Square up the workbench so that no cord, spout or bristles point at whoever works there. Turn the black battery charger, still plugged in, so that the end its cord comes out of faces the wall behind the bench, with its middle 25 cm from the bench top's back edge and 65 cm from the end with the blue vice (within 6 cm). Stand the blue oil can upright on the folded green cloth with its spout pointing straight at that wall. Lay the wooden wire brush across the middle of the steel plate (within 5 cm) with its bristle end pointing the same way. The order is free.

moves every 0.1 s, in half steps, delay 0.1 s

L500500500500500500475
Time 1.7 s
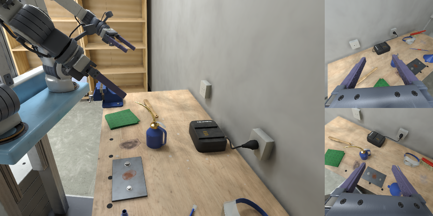C528 R467559388560573533554493416080e362486383 L462552494581550470471491405080e377486457

R500496490497500501500 L502506501503500502500
R499492473492500502500 L505516503509502504500
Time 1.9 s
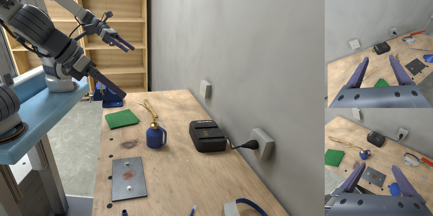C528 R467559388560573532554493416080e362486383 L462552494581550470471491405055e377486457

R498476447489500502500 L513538506522504510500
R495456423 L519562511536506518500
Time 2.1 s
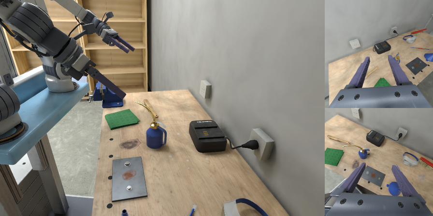C528 R467558386560574531554492416080e362486383 L463553494581551471471492405055e377486457

R493448419499498497500 L529588515549508524500
R494452435505496496500 L537608521562510526500
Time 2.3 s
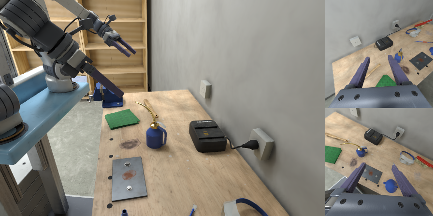C528 R466554379559575529554490416080e362486384 L465559495577559476469502405055e376486459

R496468461508496496500 L542618524571512527500
R499482480 L543618525574514527500
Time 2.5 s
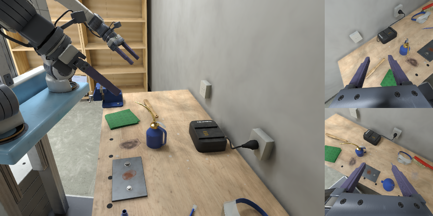C528 R466550373560574531555490417080e364486386 L468568497572568485465516408055e377485463

L541614526574514530500
L541612526574516534500
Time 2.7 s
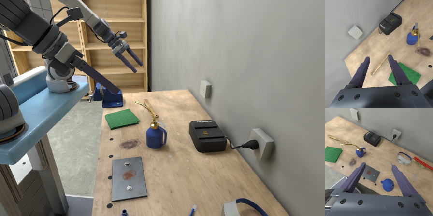C528 R465549372560573533556491417080e365485386 L472578499566575498460532414055e380484468

R500500500 L537608523571516537500
L533604523570516543500
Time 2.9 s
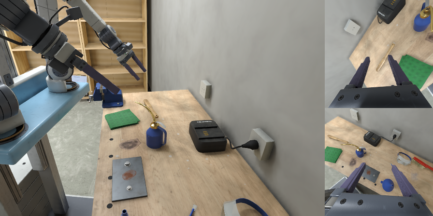C528 R466549372560573533556491417080e365485386 L475588501558581511452545425055e388484472

L528604519566516548500
L520606516562514555500
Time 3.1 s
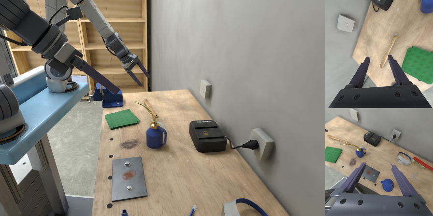C528 R466549372560573533555491417080e365485386 L479596503549583525443553437055e399485475

L516608516557514559500
L514610519552512563500
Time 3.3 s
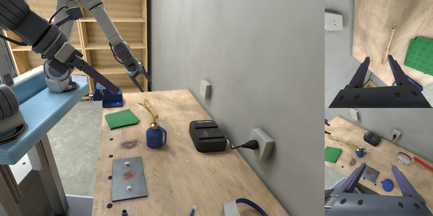C528 R466549372560573533555491417080e365485386 L480606504537585538432553449055e413489475

L510608524544510562500
L506604531537506559500
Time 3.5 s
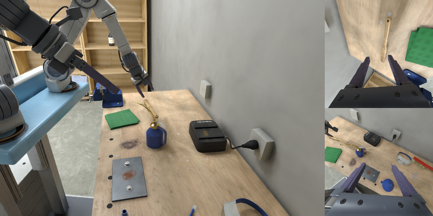C528 R466549372560573533555491417080e365485386 L482615506523584550421546459055e427495473

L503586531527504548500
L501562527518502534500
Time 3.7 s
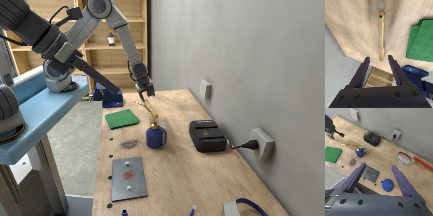C528 R466549372560573533555491417080e365485386 L482623508510581558414536465055e439504472

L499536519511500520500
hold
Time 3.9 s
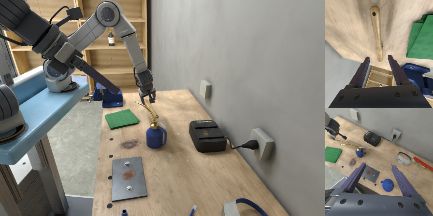C528 R466549372560573533555491417080e365485386 L482628511503578562410529467055e447512471

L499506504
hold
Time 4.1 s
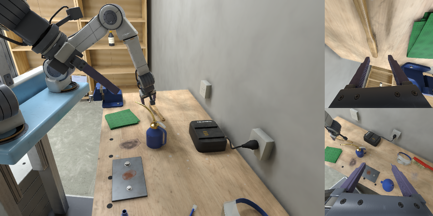C528 R466549372560573533555491417080e365485386 L482630511501577563410528467055e449514471

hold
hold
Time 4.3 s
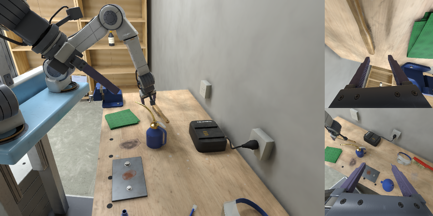C528 R466549372560573533555491417080e365485386 L482630511501577563410528467055e449514471

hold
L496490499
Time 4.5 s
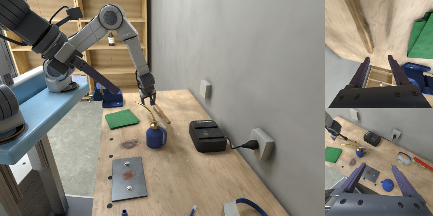C528 R466549372560573533555491417080e365485386 L482630511501577563410528467055e449514471

L493476495499502497500
L500452486498506492500
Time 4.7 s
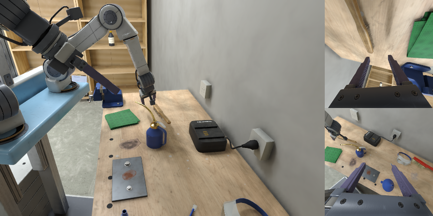C528 R466549372560573533555491417080e365485386 L482629511501577563410528467055e449514471

L513438470496510488500
L542442444496510488500
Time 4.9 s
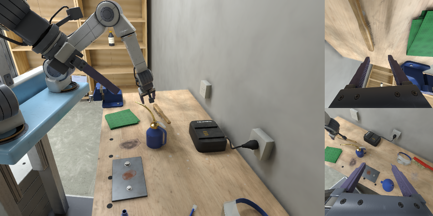C528 R466549372560573533555491417080e365485386 L482625510504578563410530468055e447511471

L565464424498506492500
L574508432500496500500
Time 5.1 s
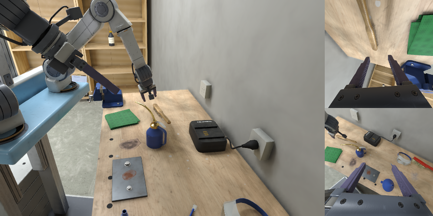C528 R465549372560573533555491417080e365485386 L485620505509578562410533471055e443507469

L563554461503490507500
L544588504502488511500
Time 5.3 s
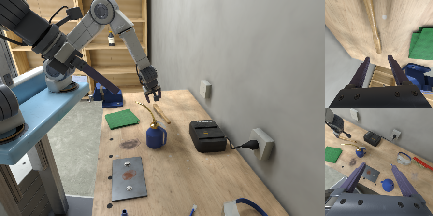C528 R465549372560573533555491417080e365485386 L492621500508578562411533470055e444509465

L529600532502492511500
L516590543
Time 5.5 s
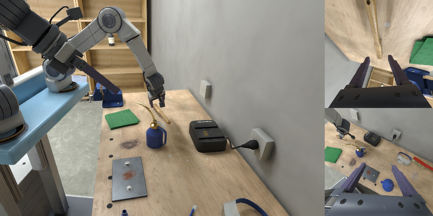C528 R466549372560573533555491417080e365485386 L495626499504578563411531467055e450516464

L509572540499498504500
L503550527
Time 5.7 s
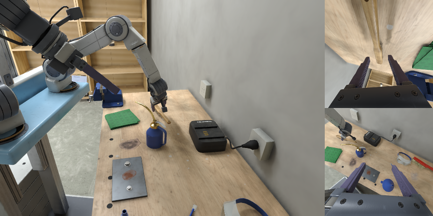C528 R466549372560573533555491417080e365485386 L497636504500578563410528466055e456524466

L502532518
L500520510
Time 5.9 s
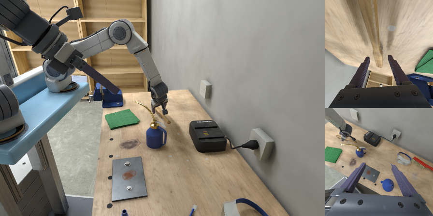C528 R466549372560573533555491417080e365485386 L497640506499578563410527465055e458528468

L503510507
hold
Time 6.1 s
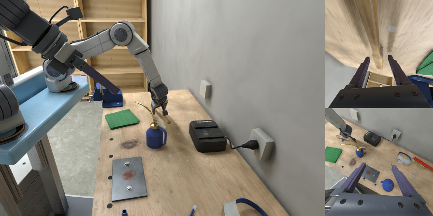C528 R466549372560573533555491417080e365485386 L497642507500578563410527465055e459529468

hold
hold
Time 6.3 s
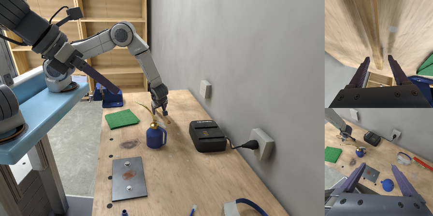C528 R466549372560573533555491417080e365485386 L497642507500578563410528465055e459530468

L499500502500500500460
L497500501500500500460
L498500499500500500460
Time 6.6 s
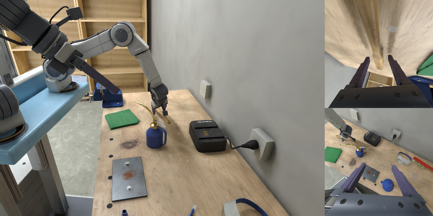C528 R466549372560573533555491417080e365485386 L497642507500578563410528465053e459530469

L500500500500500500472
L500498500
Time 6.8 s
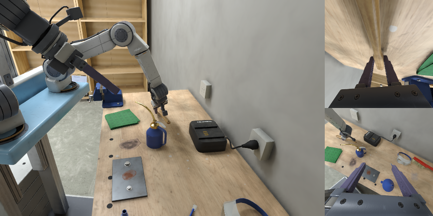C528 R466549372560573533555491417080e365485386 L497642507500578563410528465027e459530469

L500488500
L500476500
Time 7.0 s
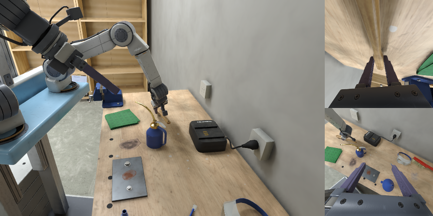C528 R466549372560573533555491417080e365485386 L497642507500578563410528465027e459530469

L500466500
L500464500
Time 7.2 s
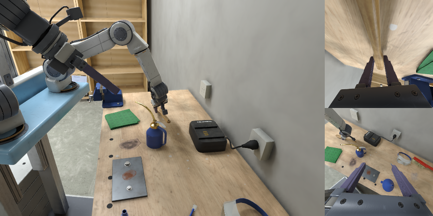C528 R466549372560573533555491417080e365485386 L497640507500578563410528465027e458528469

L500474500
hold
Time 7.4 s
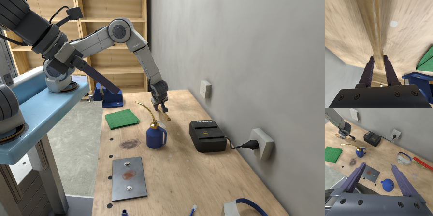C528 R466549372560573533555491417080e365485386 L497637507500578563410528465027e457526469

hold
hold
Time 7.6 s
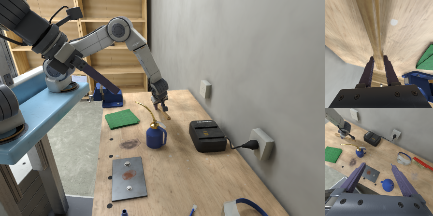C528 R466549372560573533555491417080e365485386 L497636507500578563410528465027e457525469

L506494492500502500500
L514490480500506500500
L531480458500514500500
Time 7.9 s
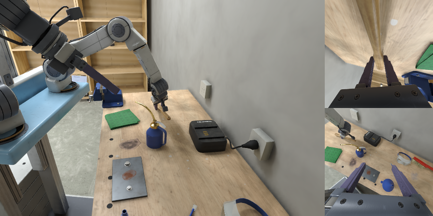C528 R466549372560573533555491417080e365485386 L497636507500578563410528466027e457525469

L545472439500520500500
L560460417498528499500
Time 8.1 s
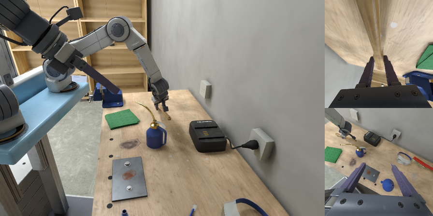C528 R466549372560573533555491417080e365485386 L498635506501578563410527467027e456525467

L568454401498532499500
L571450391498536499500
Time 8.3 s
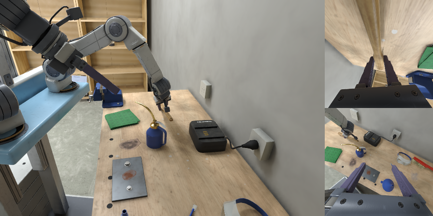C528 R466549372560573533555491417080e365485386 L504632498506578562407527475027e455524463

L571450386498538499500
L569452383498540499500
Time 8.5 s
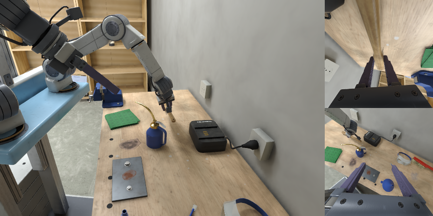C528 R466549372560573533555491417080e365485386 L510628489513578561405528484027e454523459

L566456380498542496500
L558460375499544497500
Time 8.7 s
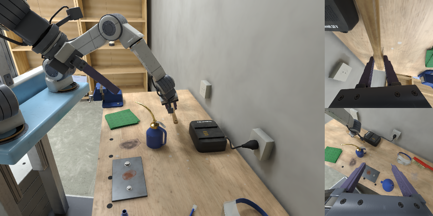C528 R466549372560573533555491417080e365485386 L516624480520578559404528495027e453522455

L548466371499546497500
L536472364501548498500
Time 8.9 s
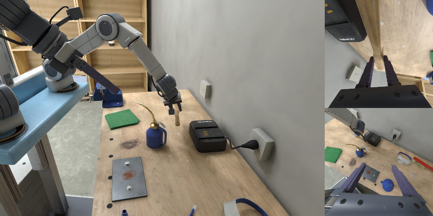C528 R466549372560573533555491417080e365485386 L521620470527578556404529507027e451521450

L526478360502550497500
L515484359502552497500
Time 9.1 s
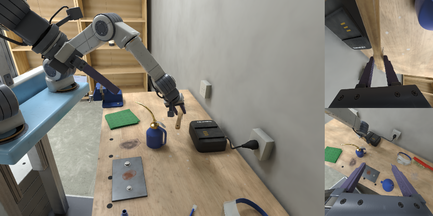C528 R466549372560573533555491417080e365485386 L524618458535578552406529520027e449521446

L503488359501554496500
L486492362501554496500
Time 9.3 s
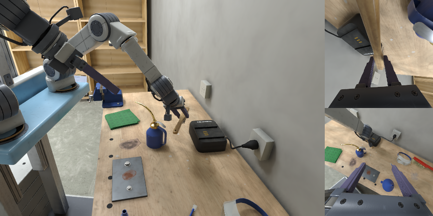C528 R466549372560573533555491417080e365485386 L526616447543577547411530534027e447521442

L470498365501554496500
L447506373502552497500
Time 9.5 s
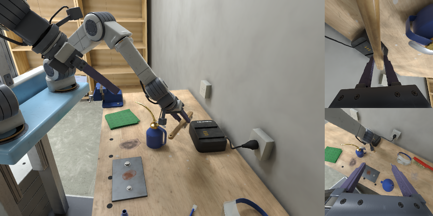C528 R466549372560573533555491417080e365485386 L526616435551577539417531547027e444519438

L427514384503550499500
L408522397503546502500
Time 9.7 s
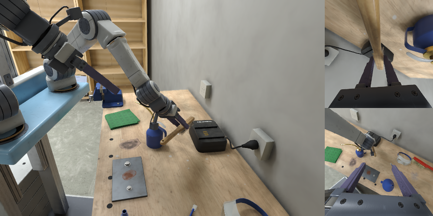C528 R466549372560573533555491417080e365485386 L522616424557576531426531560027e440518434

L396526411502544504500
L388530420502542504500
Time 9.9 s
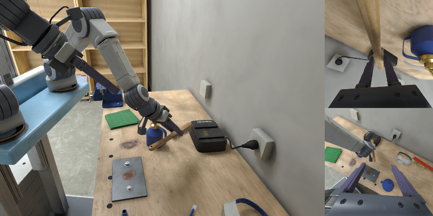C528 R466549372560573533555491417080e365485386 L515617415561575524435531570027e436516431

L384530425502542504500
L383534426502542504500
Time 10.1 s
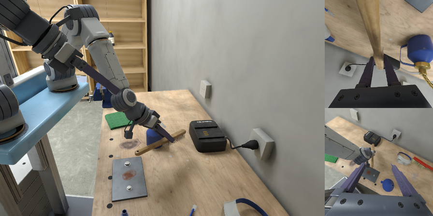C528 R466549372560573533555491417080e365485386 L506620408563576517444529577027e432514428

L384536429501542503500
L387546431499542504500
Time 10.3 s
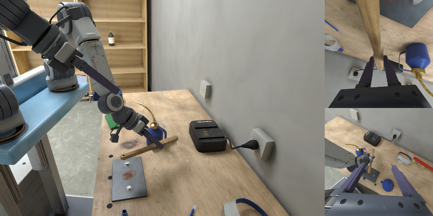C528 R466549372560573533555491417080e365485386 L496623401564576510454528584027e428513425

L394556439499540504500
L417566452501536503500
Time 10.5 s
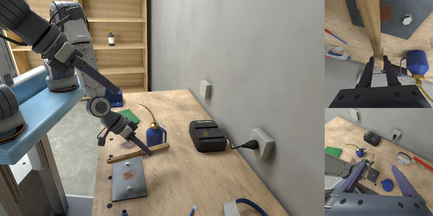C528 R466549372560573533555491417080e365485386 L487626395564577502464528589027e424512422

L441566466499528502500
L465556480499518502500
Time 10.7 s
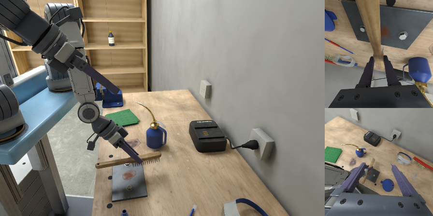C528 R466549372560573533555491417080e365485386 L479631391563577495474528592027e421514419

L484542491499510502500
L493526495500506500500
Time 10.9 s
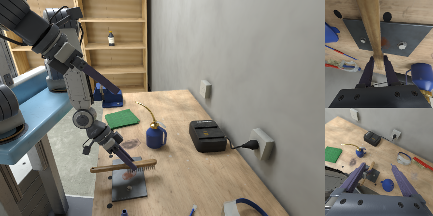C528 R466549372560573533555491417080e365485386 L476635389563578491479528594027e422518416

L498516499
hold
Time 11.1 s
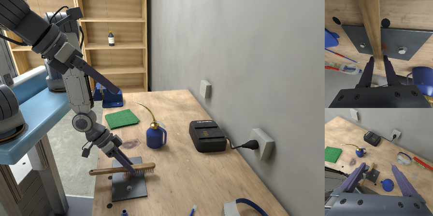C528 R466549372560573533555491417080e365485386 L474639388562578489481528594027e422520414

hold
hold
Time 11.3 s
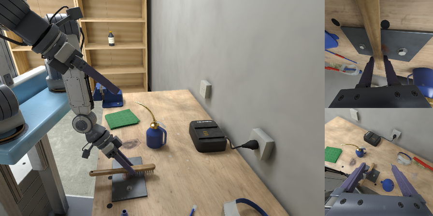C528 R466549372560573533555491417080e365485386 L474640388562578489482528594027e423520414

L502500501500500500528
hold
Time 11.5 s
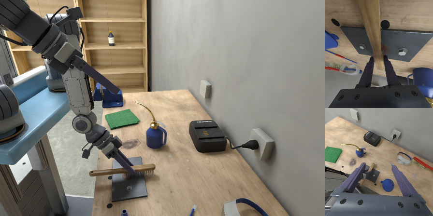C528 R466549372560573533555491417080e365485386 L474640388562578489482528594027e423520414

hold
L500500500
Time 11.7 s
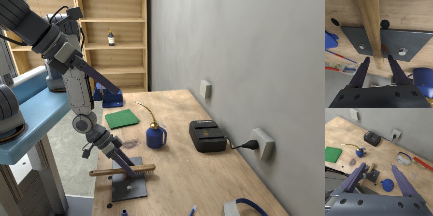C528 R466549372560573533555491417080e365485386 L474640388562578489482528594055e423520414

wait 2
L499492502
L498482503
L496462509497504501500
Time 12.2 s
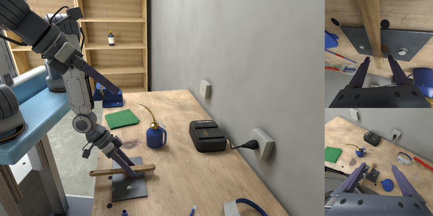C528 R466549372560573533555491417080e365485386 L474640388562578489482528594055e423520414

L494440515496508502500
L501412530496514502500
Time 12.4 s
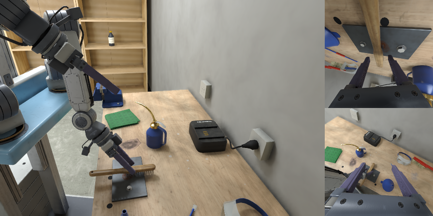C528 R466549372560573533555491417080e365485386 L474637389562578488483528594055e422518415

L511392544499518502517
L532388563502524501500
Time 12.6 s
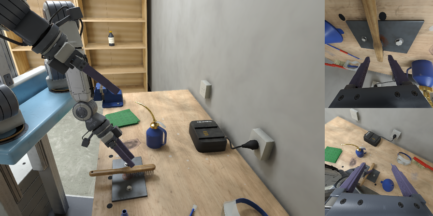C528 R466549372560573533555491417080e365485386 L474629391561578484487529595056e421512420

L550394579504528501500
L564406590507530500500
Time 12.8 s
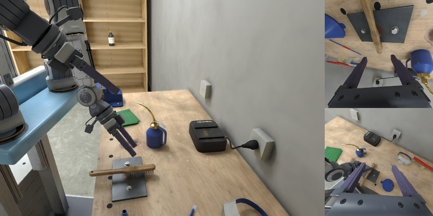C528 R466549372560573533555491417080e365485386 L477619397559578480494529595072e419504429

L569412597510530502500
L570418602515528506500
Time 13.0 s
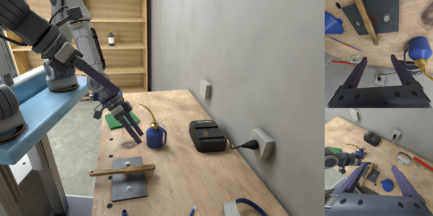C528 R466549372560573533555491417080e365485386 L482612404557579476502527596072e419498440

L569424604518530510500
L562436607522530520500
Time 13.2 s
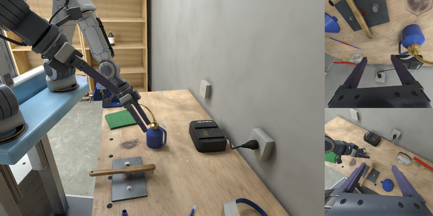C528 R466549372560573533555491417080e365485386 L488605413553581475510523597072e418494449

L552454611529528532500
L528488610536524547500
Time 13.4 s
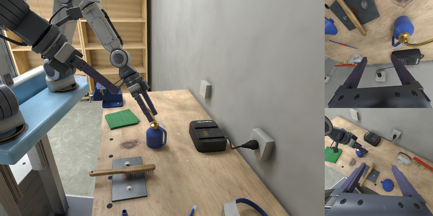C528 R465549372560573533555491417080e365485386 L493599420546585475518519597072e417492456

L506520599539518556500
L488546574536514557500
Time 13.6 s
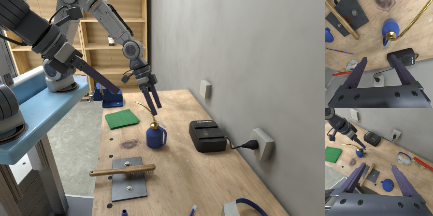C528 R465549372560573533555491417080e365485386 L496598430533593482523511597072e419492459

L481556552532510552500
L481550531523506540500
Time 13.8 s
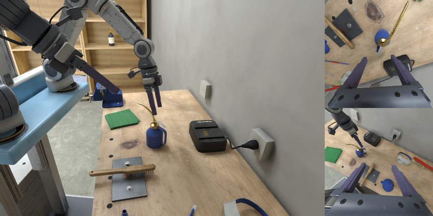C528 R466549372560573533555491417080e365485386 L495602436516598491525505597072e425496459

L486538517517504529500
L491522506
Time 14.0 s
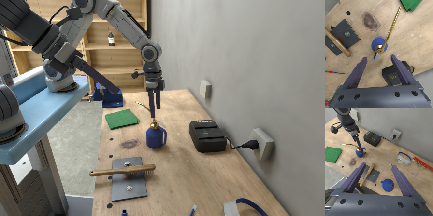C528 R466549372560573533555491417080e365485386 L494606438507600496526502596072e431500458

hold
hold
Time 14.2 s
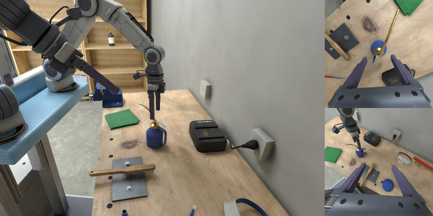C528 R466549372560573533555491417080e365485386 L493608439500600500527500596072e434502457

L498500499
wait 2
L500516500
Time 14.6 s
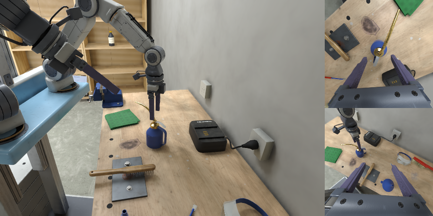C528 R466549372560573533555491417080e365485386 L493608439500600500527500596072e435502456

L500536500
L500566500
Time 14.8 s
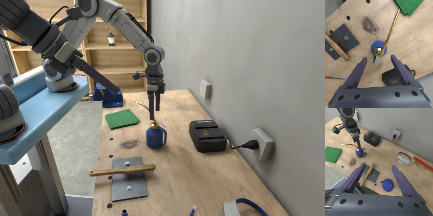C528 R466549372560573533555491417080e365485386 L493609439500600500527500596072e435502456

L500582500
L500574500500498500500
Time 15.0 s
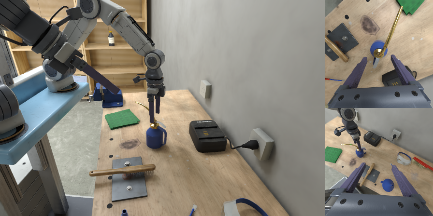C528 R466549372560573533555491417080e365485386 L493613439500600500527500596072e437504456

L500552500
L499528502
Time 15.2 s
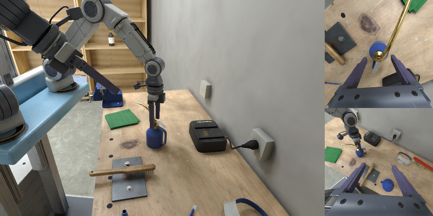C528 R466549372560573533555491417080e365485386 L493620439500600500527500596072e440507455

L499512502500500500500
hold
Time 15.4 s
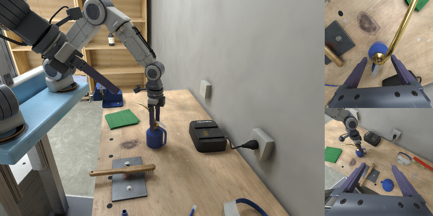C528 R466549372560573533555491417080e365485386 L493623439500600500526500596072e442509454

L500500500
hold
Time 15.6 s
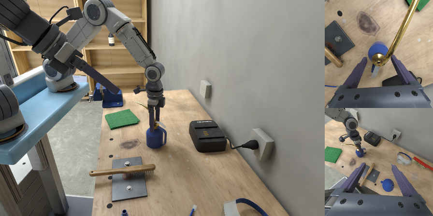C528 R466549372560573533555491417080e365485386 L493624439500600500527500596072e442509454

hold
L500498500500500500460
L500498500500500500460
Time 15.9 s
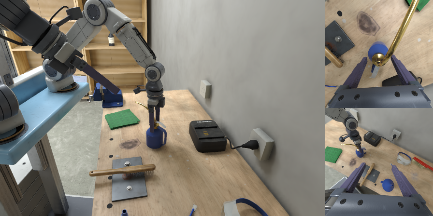C528 R466549372560573533555491417080e365485386 L493624439500600500527500596069e442509454

L500500500500500500460
L500500500500500500490
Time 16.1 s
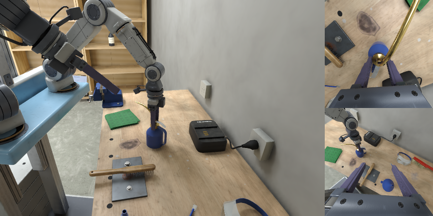C528 R466549372560573533555491417080e365485386 L493624439500600500527500596039e442509454

L500492500500500500490
L500482500500500500490
L500470500
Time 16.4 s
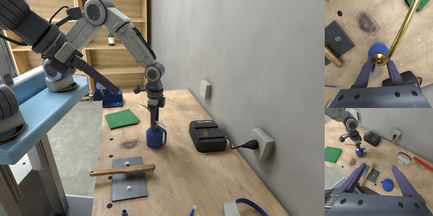C528 R466549372560573533555491417080e365485386 L493624439500600500527500596039e442509454

L500464500
L500466500
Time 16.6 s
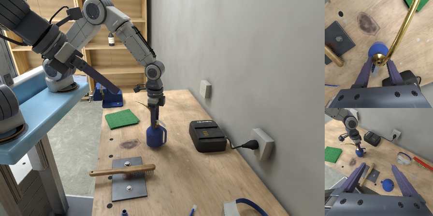C528 R466549372560573533555491417080e365485386 L493622439500600500527500596039e441508455

hold
hold
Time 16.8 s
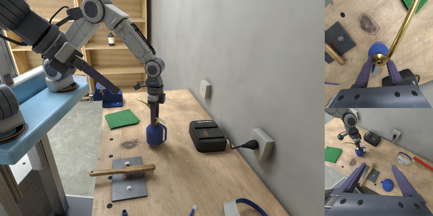C528 R466549372560573533555491417080e365485386 L493619439500600500527500596039e439507455

hold
hold
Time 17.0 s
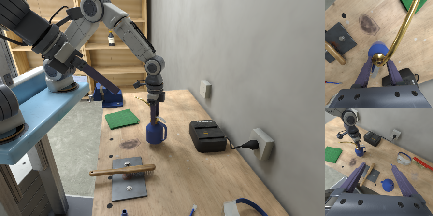C528 R466549372560573533555491417080e365485386 L493618439500600500527500596039e439506455

L497496505500506500500
L493496510500512500500
L485492521500524500500
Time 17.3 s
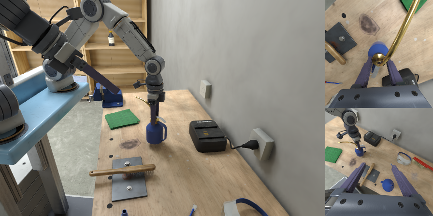C528 R466549372560573533555491417080e365485386 L492618439500600500527500596039e439506455

L476488532500536500500
L468484543500548500500
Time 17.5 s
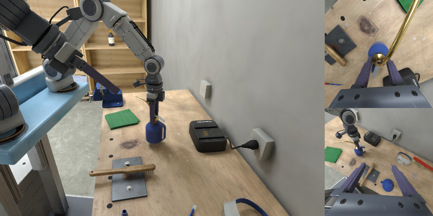C528 R466549372560573533555491417080e365485386 L492617441500600500532500595039e438505456

L460482550500558500500
L457484555502564501500
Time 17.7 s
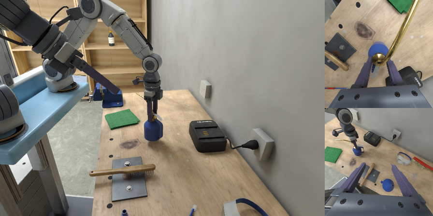C528 R466549372560573533555491417080e365485386 L489616444500600500544500590039e436503458

L456486557502566501500
L455488559502566501500
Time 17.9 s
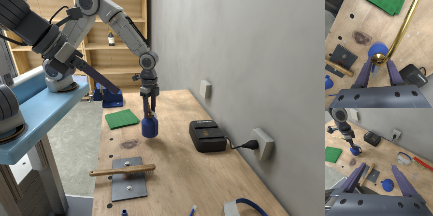C528 R466549372560573533555491417080e365485386 L486615448500600500560500580039e433500460

L453488560500566500500
L453488560500566500500
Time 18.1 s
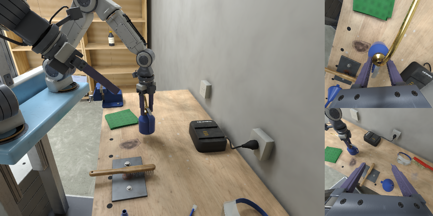C528 R466549372560573533555491417080e365485386 L482614453500600500574500567039e431498463

L452488559500566500500
L453490557500568500500
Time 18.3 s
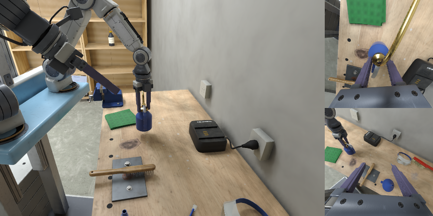C528 R466549372560573533555491417080e365485386 L478613458500600500585500552039e427496465

L452490559500568500500
L452492559502568501500
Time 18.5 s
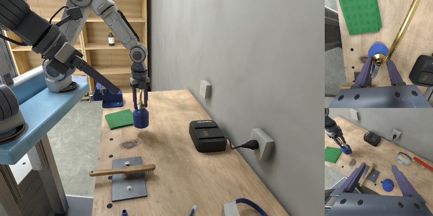C528 R466549372560573533555491417080e365485386 L474612463500600500594500535039e424494468

L452490559502566501500
L451492556502566501500
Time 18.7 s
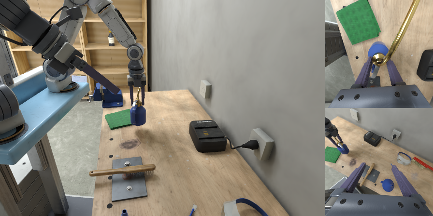C528 R466549372560573533555491417080e365485386 L470611468500600500599500516039e421492470

L450492555500566500500
L450494555500566500500
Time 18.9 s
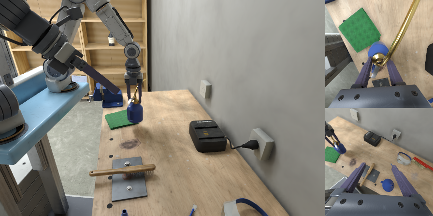C528 R466549372560573533555491417080e365485386 L466611473500600500600500497039e418491472

L451494556500568500500
L450496555500568500500
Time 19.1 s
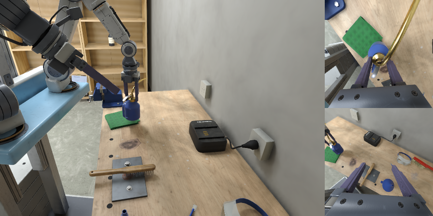C528 R466549372560573533555491417080e365485386 L462610477500600500598500478039e415490474

L451498553500568500500
L452508552503566499500
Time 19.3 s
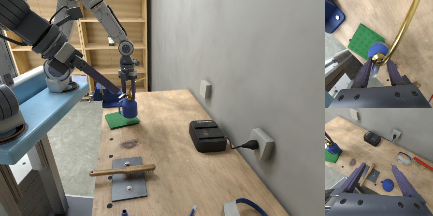C528 R466549372560573533555491417080e365485386 L458610482500600500591500460039e412489475

L457522548503564499500
L464540538502558501500
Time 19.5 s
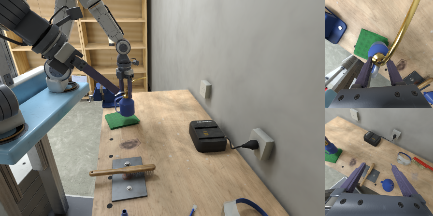C528 R466549372560573533555491417080e365485386 L454610487500600500582500443039e410488477

L476552527500548500500
L487550515500532500500
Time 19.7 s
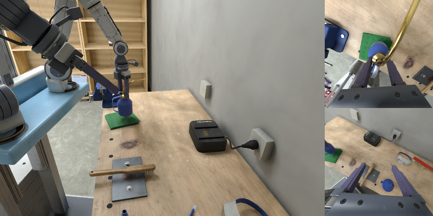C528 R466549372560573533555491417080e365485386 L450613490500600500571500429039e410488478

L493540507500518500500
L498526503
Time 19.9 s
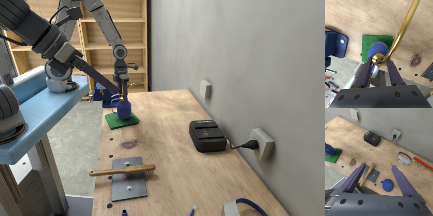C528 R466549372560573533555491417080e365485386 L449618492500600500562500422039e414490481

L500514500
L500508500
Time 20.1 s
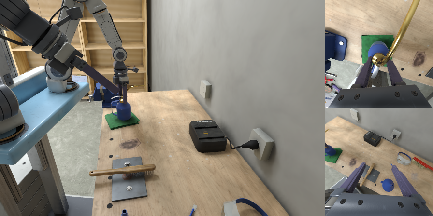C528 R466549372560573533555491417080e365485386 L449620492500600500560500420039e417491482

hold
hold
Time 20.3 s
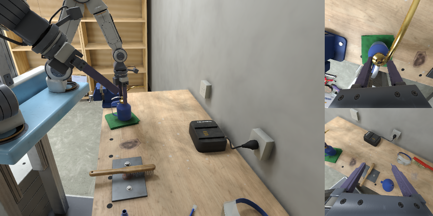C528 R466549372560573533555491417080e365485386 L449621492500600500560500420039e417491482

hold
L500502500500500500533
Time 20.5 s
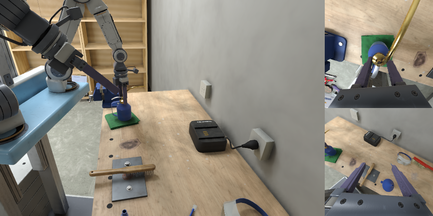C528 R466549372560573533555491417080e365485386 L449621492500600500559500420039e417491482

hold
hold
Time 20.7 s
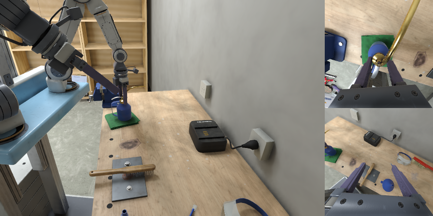C528 R466549372560573533555491417080e365485386 L449621492500600500559500420053e418491482

hold
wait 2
L498492499
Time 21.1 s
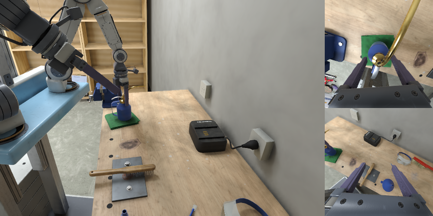C528 R466549372560573533555491417080e365485386 L449621492500600500559500420072e418492482

L497482498503502499500
L489460495503508499500
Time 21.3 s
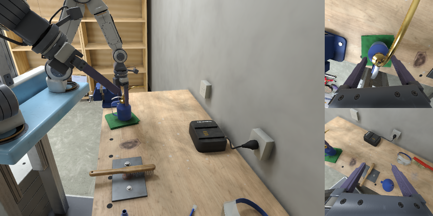C528 R466549372560573533555491417080e365485386 L449621492500600500559500420072e417491482

L484436491506512499500
L481406489512518494500
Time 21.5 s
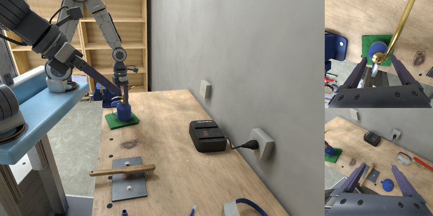C528 R466549372560573533555491417080e365485386 L448619492500600501558501419072e415490481

L483382486520522489460
L503370482526526477500
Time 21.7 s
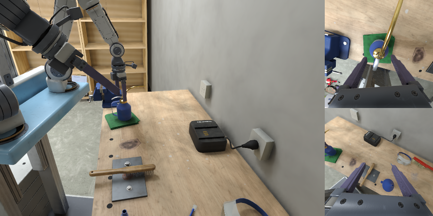C528 R466549372560573533555491417080e365485386 L447612491501600503555502416072e406487477

L531372480528528466500
L573402475525528457500
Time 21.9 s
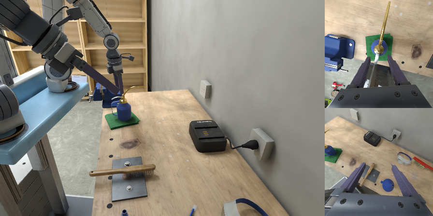C528 R466549372560573533555491417080e365485386 L446601490507599510549505413035e392484473

L614434469520528453500
L640470463511526456500
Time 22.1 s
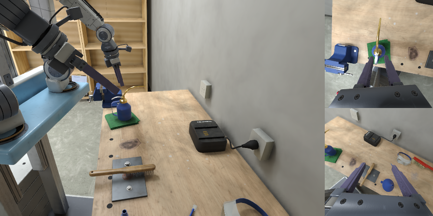C528 R465549372560573533555491417080e365485386 L451591488520596517542507409032e380484471

L650492456505524462500
L652508452499522470500
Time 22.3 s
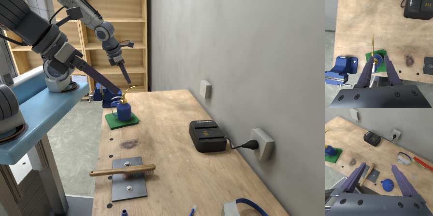C528 R466549372560573533555491417080e365485386 L462588485534592520536507407032e382484471

L649518450497520476500
L647528449497516483500
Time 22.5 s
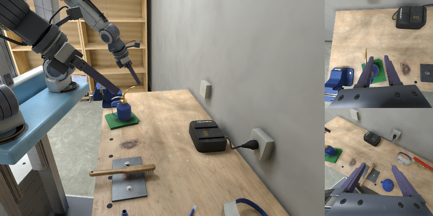C528 R465549372560573533555491417080e365485386 L474588482544588518530504405032e390484471

L643536448497514486500
L641544447496512488500
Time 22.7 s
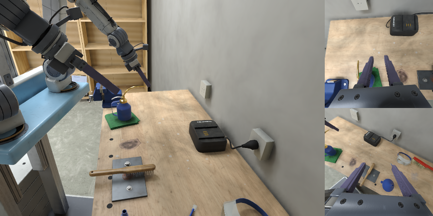C528 R465549372560573533555491417080e365485386 L487590477549586515525502403032e401486471

L638548445497512491500
L635552445497510491500
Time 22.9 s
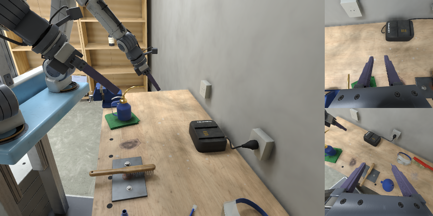C528 R466549372560573533555491417080e365485386 L499593473552584512522501402032e412489469

L634556444498510492500
L631562447500508490500
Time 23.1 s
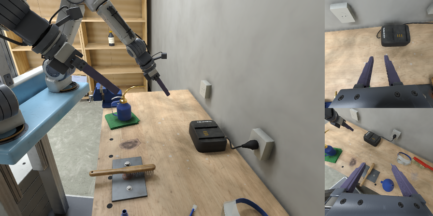C528 R466549372560573533555491417080e365485386 L510597468555583510518499402032e422493467

L630566446501506491500
L627572450502504490500
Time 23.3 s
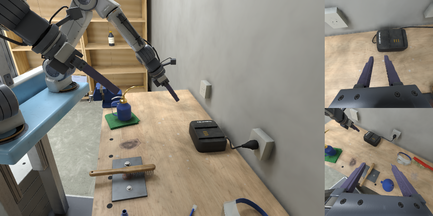C528 R466549372560573533555491417080e365485386 L521602463557582508516499401032e432499465

L623576452504504488500
L611576463504502488500
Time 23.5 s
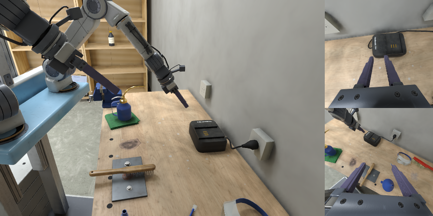C528 R466549372560573533555491417080e365485386 L531608459559580508514499401032e441506462

L594570473502502490500
L570556483501500491500
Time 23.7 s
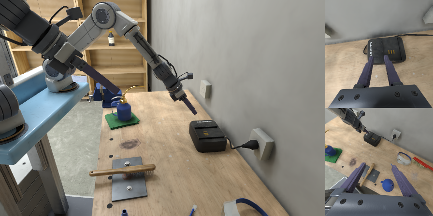C528 R466549372560573533555491417080e365485386 L541615455562578508513500401032e448514460

L549540493502500494500
L527524499
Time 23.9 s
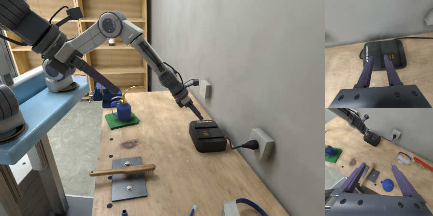C528 R466549372560573533555491417080e365485386 L547620453564577508513500401032e453521458

hold
hold
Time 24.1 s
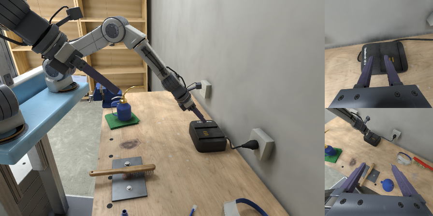C528 R466549372560573533555491417080e365485386 L550622453565576509513500401032e455525458

hold
hold
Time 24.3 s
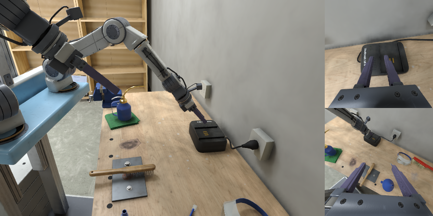C528 R466549372560573533555491417080e365485386 L551623453565576509513500401032e455525458

L506510502
L513524502
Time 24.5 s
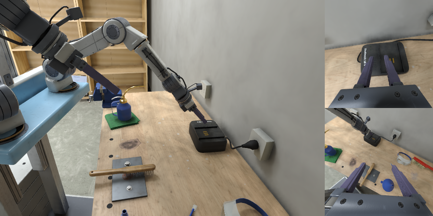C528 R466549372560573533555491417080e365485386 L551623453565576509513500401032e455525458

L524542504
L531554504
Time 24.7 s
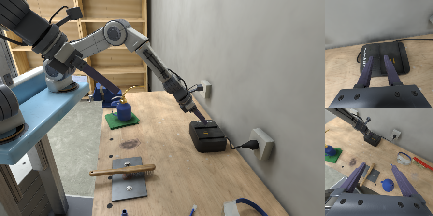C528 R466549372560573533555491417080e365485386 L552625453565576509513500401032e456527458

L528550505
L520536502
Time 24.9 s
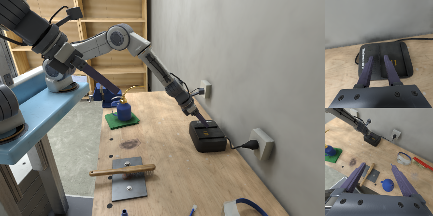C528 R466549372560573533555491417080e365485386 L554630454565576509513500401032e459531458

hold
L504506501
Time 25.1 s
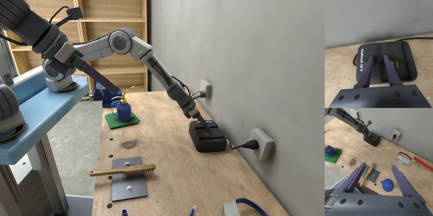C528 R466549372560573533555491417080e365485386 L556633454565576509513500401032e460535458

hold
hold
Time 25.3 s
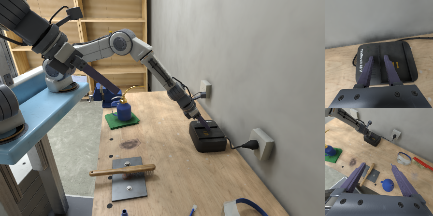C528 R466549372560573533555491417080e365485386 L556633454565576509513500401032e461536458

hold
L500500500500500500468
hold
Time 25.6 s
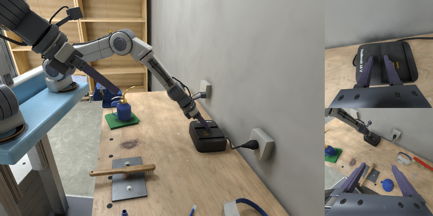C528 R466549372560573533555491417080e365485386 L556633454565576509513500401032e461536458

hold
hold
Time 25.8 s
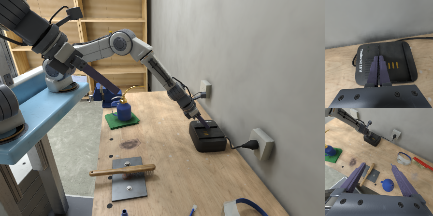C528 R466549372560573533555491417080e365485386 L556633454565576509513500401003e461536458

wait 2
L498500499500504500500
L496500495499510502500
L490498490501520503500
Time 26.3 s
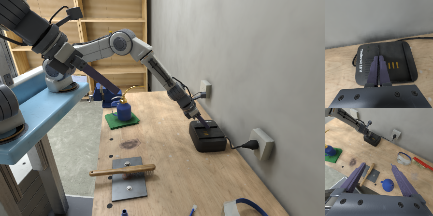C528 R466549372560573533555491417080e365485386 L556633454565576508513500401004e461536458

L483498486499532504500
L476498481499544504500
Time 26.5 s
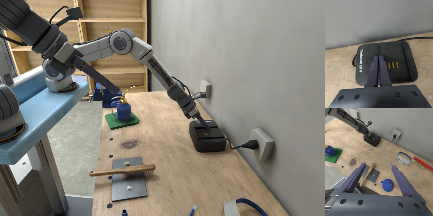C528 R466549372560573533555491417080e365485386 L556633453565576506509500400004e461535459

L473498479499552504500
L470498477499556504500
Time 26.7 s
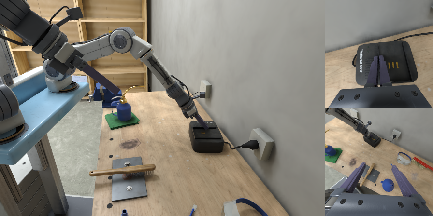C528 R466549372560573533555491417080e365485386 L554633452564577499498500400004e460534460

L467498474501556503500
L464498475501558503500
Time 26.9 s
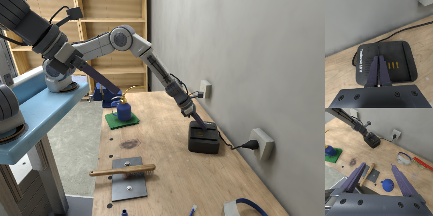C528 R466549372560573533555491417080e365485386 L552633450562578489482500402004e460532463

L463498477501556503500
L464498478501558503500
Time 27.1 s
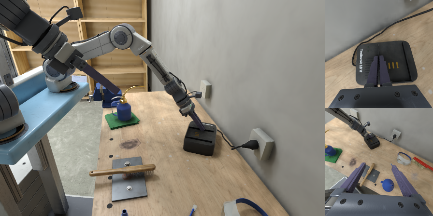C528 R466549372560573533555491417080e365485386 L549633448559578479466500406004e460531465

L463498477500558500500
L464498478500558500500
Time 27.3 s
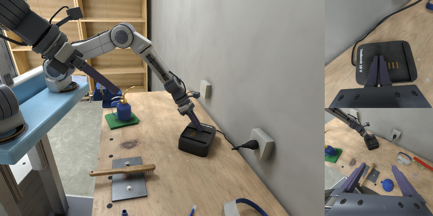C528 R466549372560573533555491417080e365485386 L546633446554579470451500413004e460531468

L463498479498556499500
L462498481498558499500
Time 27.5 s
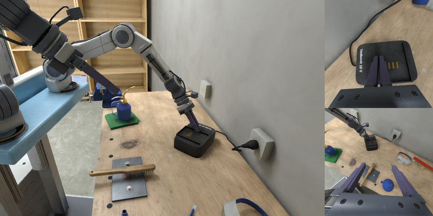C528 R466549372560573533555491417080e365485386 L543633444548579462438500422004e460531470

L462498481498558499500
L461498483498558499500
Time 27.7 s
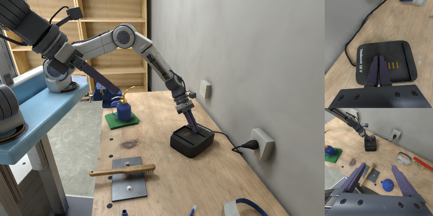C528 R466549372560573533555491417080e365485386 L540633443541579454426500433004e460532472

L459496481497558498500
L461496483495558497500
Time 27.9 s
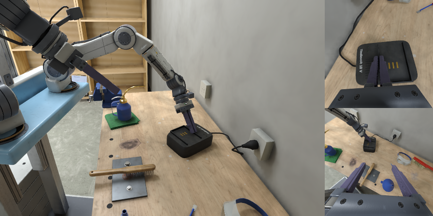C528 R466549372560573533555491417080e365485386 L537633441534579448416500446004e461534473

L461496485494558498500
L465498488494552498500
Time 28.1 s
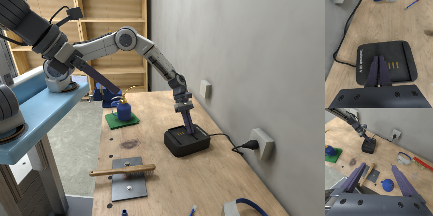C528 R466549372560573533555491417080e365485386 L534633440525578442408500460004e462536474

L469498488494546498500
L475498490496534499500
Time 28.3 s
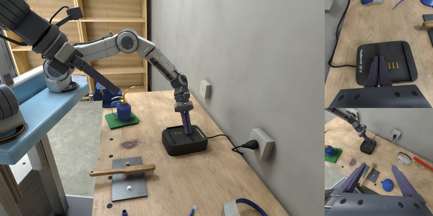C528 R466549372560573533555491417080e365485386 L531633439515577438403500475004e463539475

L483498493496524499500
L490498498498514499500
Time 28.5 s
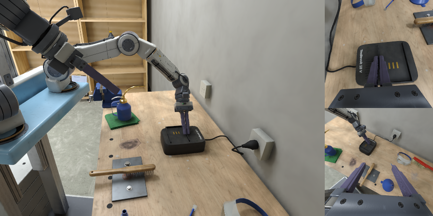C528 R466549372560573533555491417080e365485386 L528633438509576436401500486004e464541476

hold
hold
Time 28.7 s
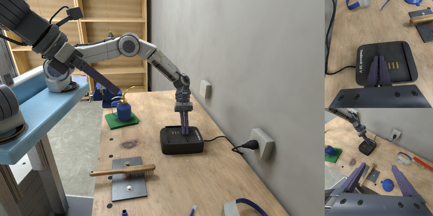C528 R466549372560573533555491417080e365485386 L527633438506576435400500490004e464542476

hold
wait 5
L501494498498502499528
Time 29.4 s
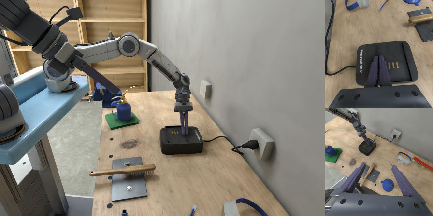C528 R466549372560573533555491417080e365485386 L527633438505576435400500492004e464542476

L501490498
hold
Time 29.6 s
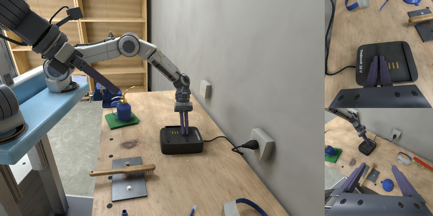C528 R466549372560573533555491417080e365485386 L527633437505576435400500492022e464542476

hold
hold
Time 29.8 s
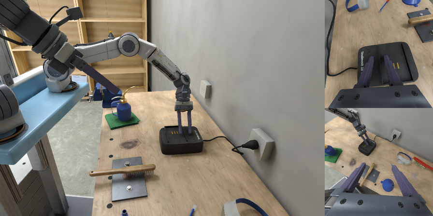C528 R466549372560573533555491417080e365485386 L527632437505575435400500492032e464541476

L499500502
hold
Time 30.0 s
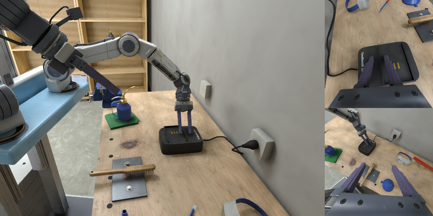C528 R466549372560573533555491417080e365485386 L527632437505575434400500492032e464541476

hold
hold
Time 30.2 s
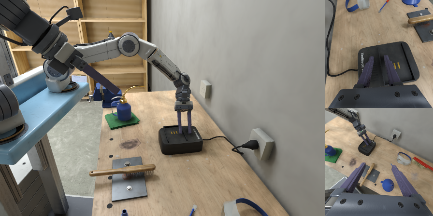C528 R466549372560573533555491417080e365485386 L527632437505575434400500493032e464541476

hold
L499494502
L499486504503500499500
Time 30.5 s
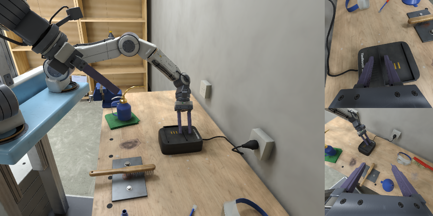C528 R466549372560573533555491417080e365485386 L527632437505575434400500492032e464541476

L499470512
L500452517506498499500
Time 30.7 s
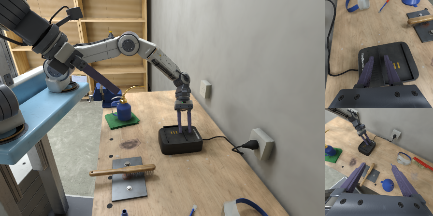C528 R466549372560573533555491417080e365485386 L527631438505576435400500492032e464541476

L499424519508494496500
L500404514508488491500
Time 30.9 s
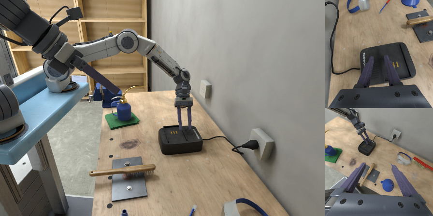C528 R466549372560573533555491417080e365485386 L527626439506577436400501492032e463538476

L500406493505484489500
L500428468498484492500
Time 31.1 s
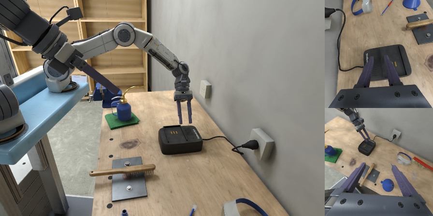C528 R466549372560573533555491417080e365485386 L527620440509578438401503489032e460531476

L496464461495488497500
L494492467494496501500
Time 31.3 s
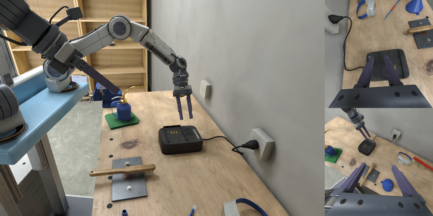C528 R466549372560573533555491417080e365485386 L527612438515577439402506484032e456524475

L495504482495498504500
hold
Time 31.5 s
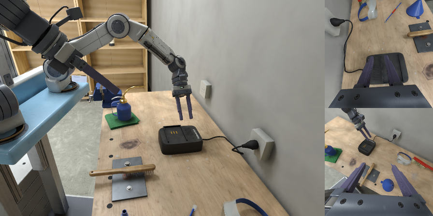C528 R466549372560573533555491417080e365485386 L527612435516577438402506482032e455522473

L499502497499500502500
hold
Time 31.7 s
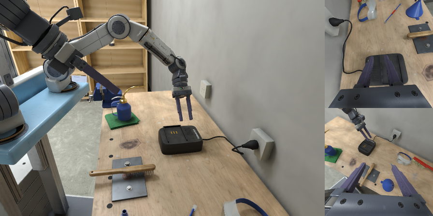C528 R466549372560573533555491417080e365485386 L527612435515576437402505482032e455523473

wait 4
L500502500
hold
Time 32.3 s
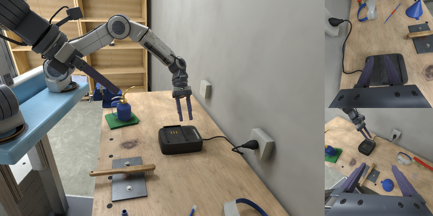C528 R466549372560573533555491417080e365485386 L527612434515576437402505482032e455523473

hold
hold
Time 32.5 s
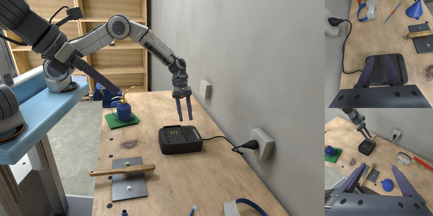C528 R466549372560573533555491417080e365485386 L527613434515576437402505482032e456523473

hold
hold
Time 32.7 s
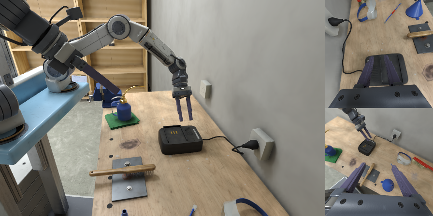C528 R466549372560573533555491417080e365485386 L527613434515576437402505482032e456523473

hold
hold
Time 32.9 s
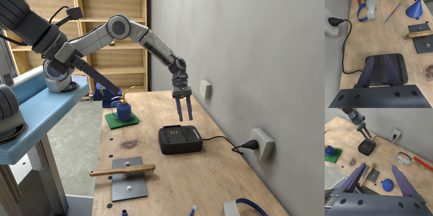C528 R466549372560573533555491417080e365485386 L527613434515576437402505482032e456523473

hold
hold
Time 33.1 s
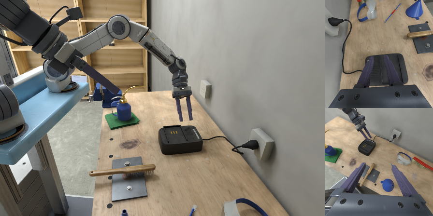C528 R466549372560573533555491417080e365485386 L527613434515576437402505482032e456523473

done
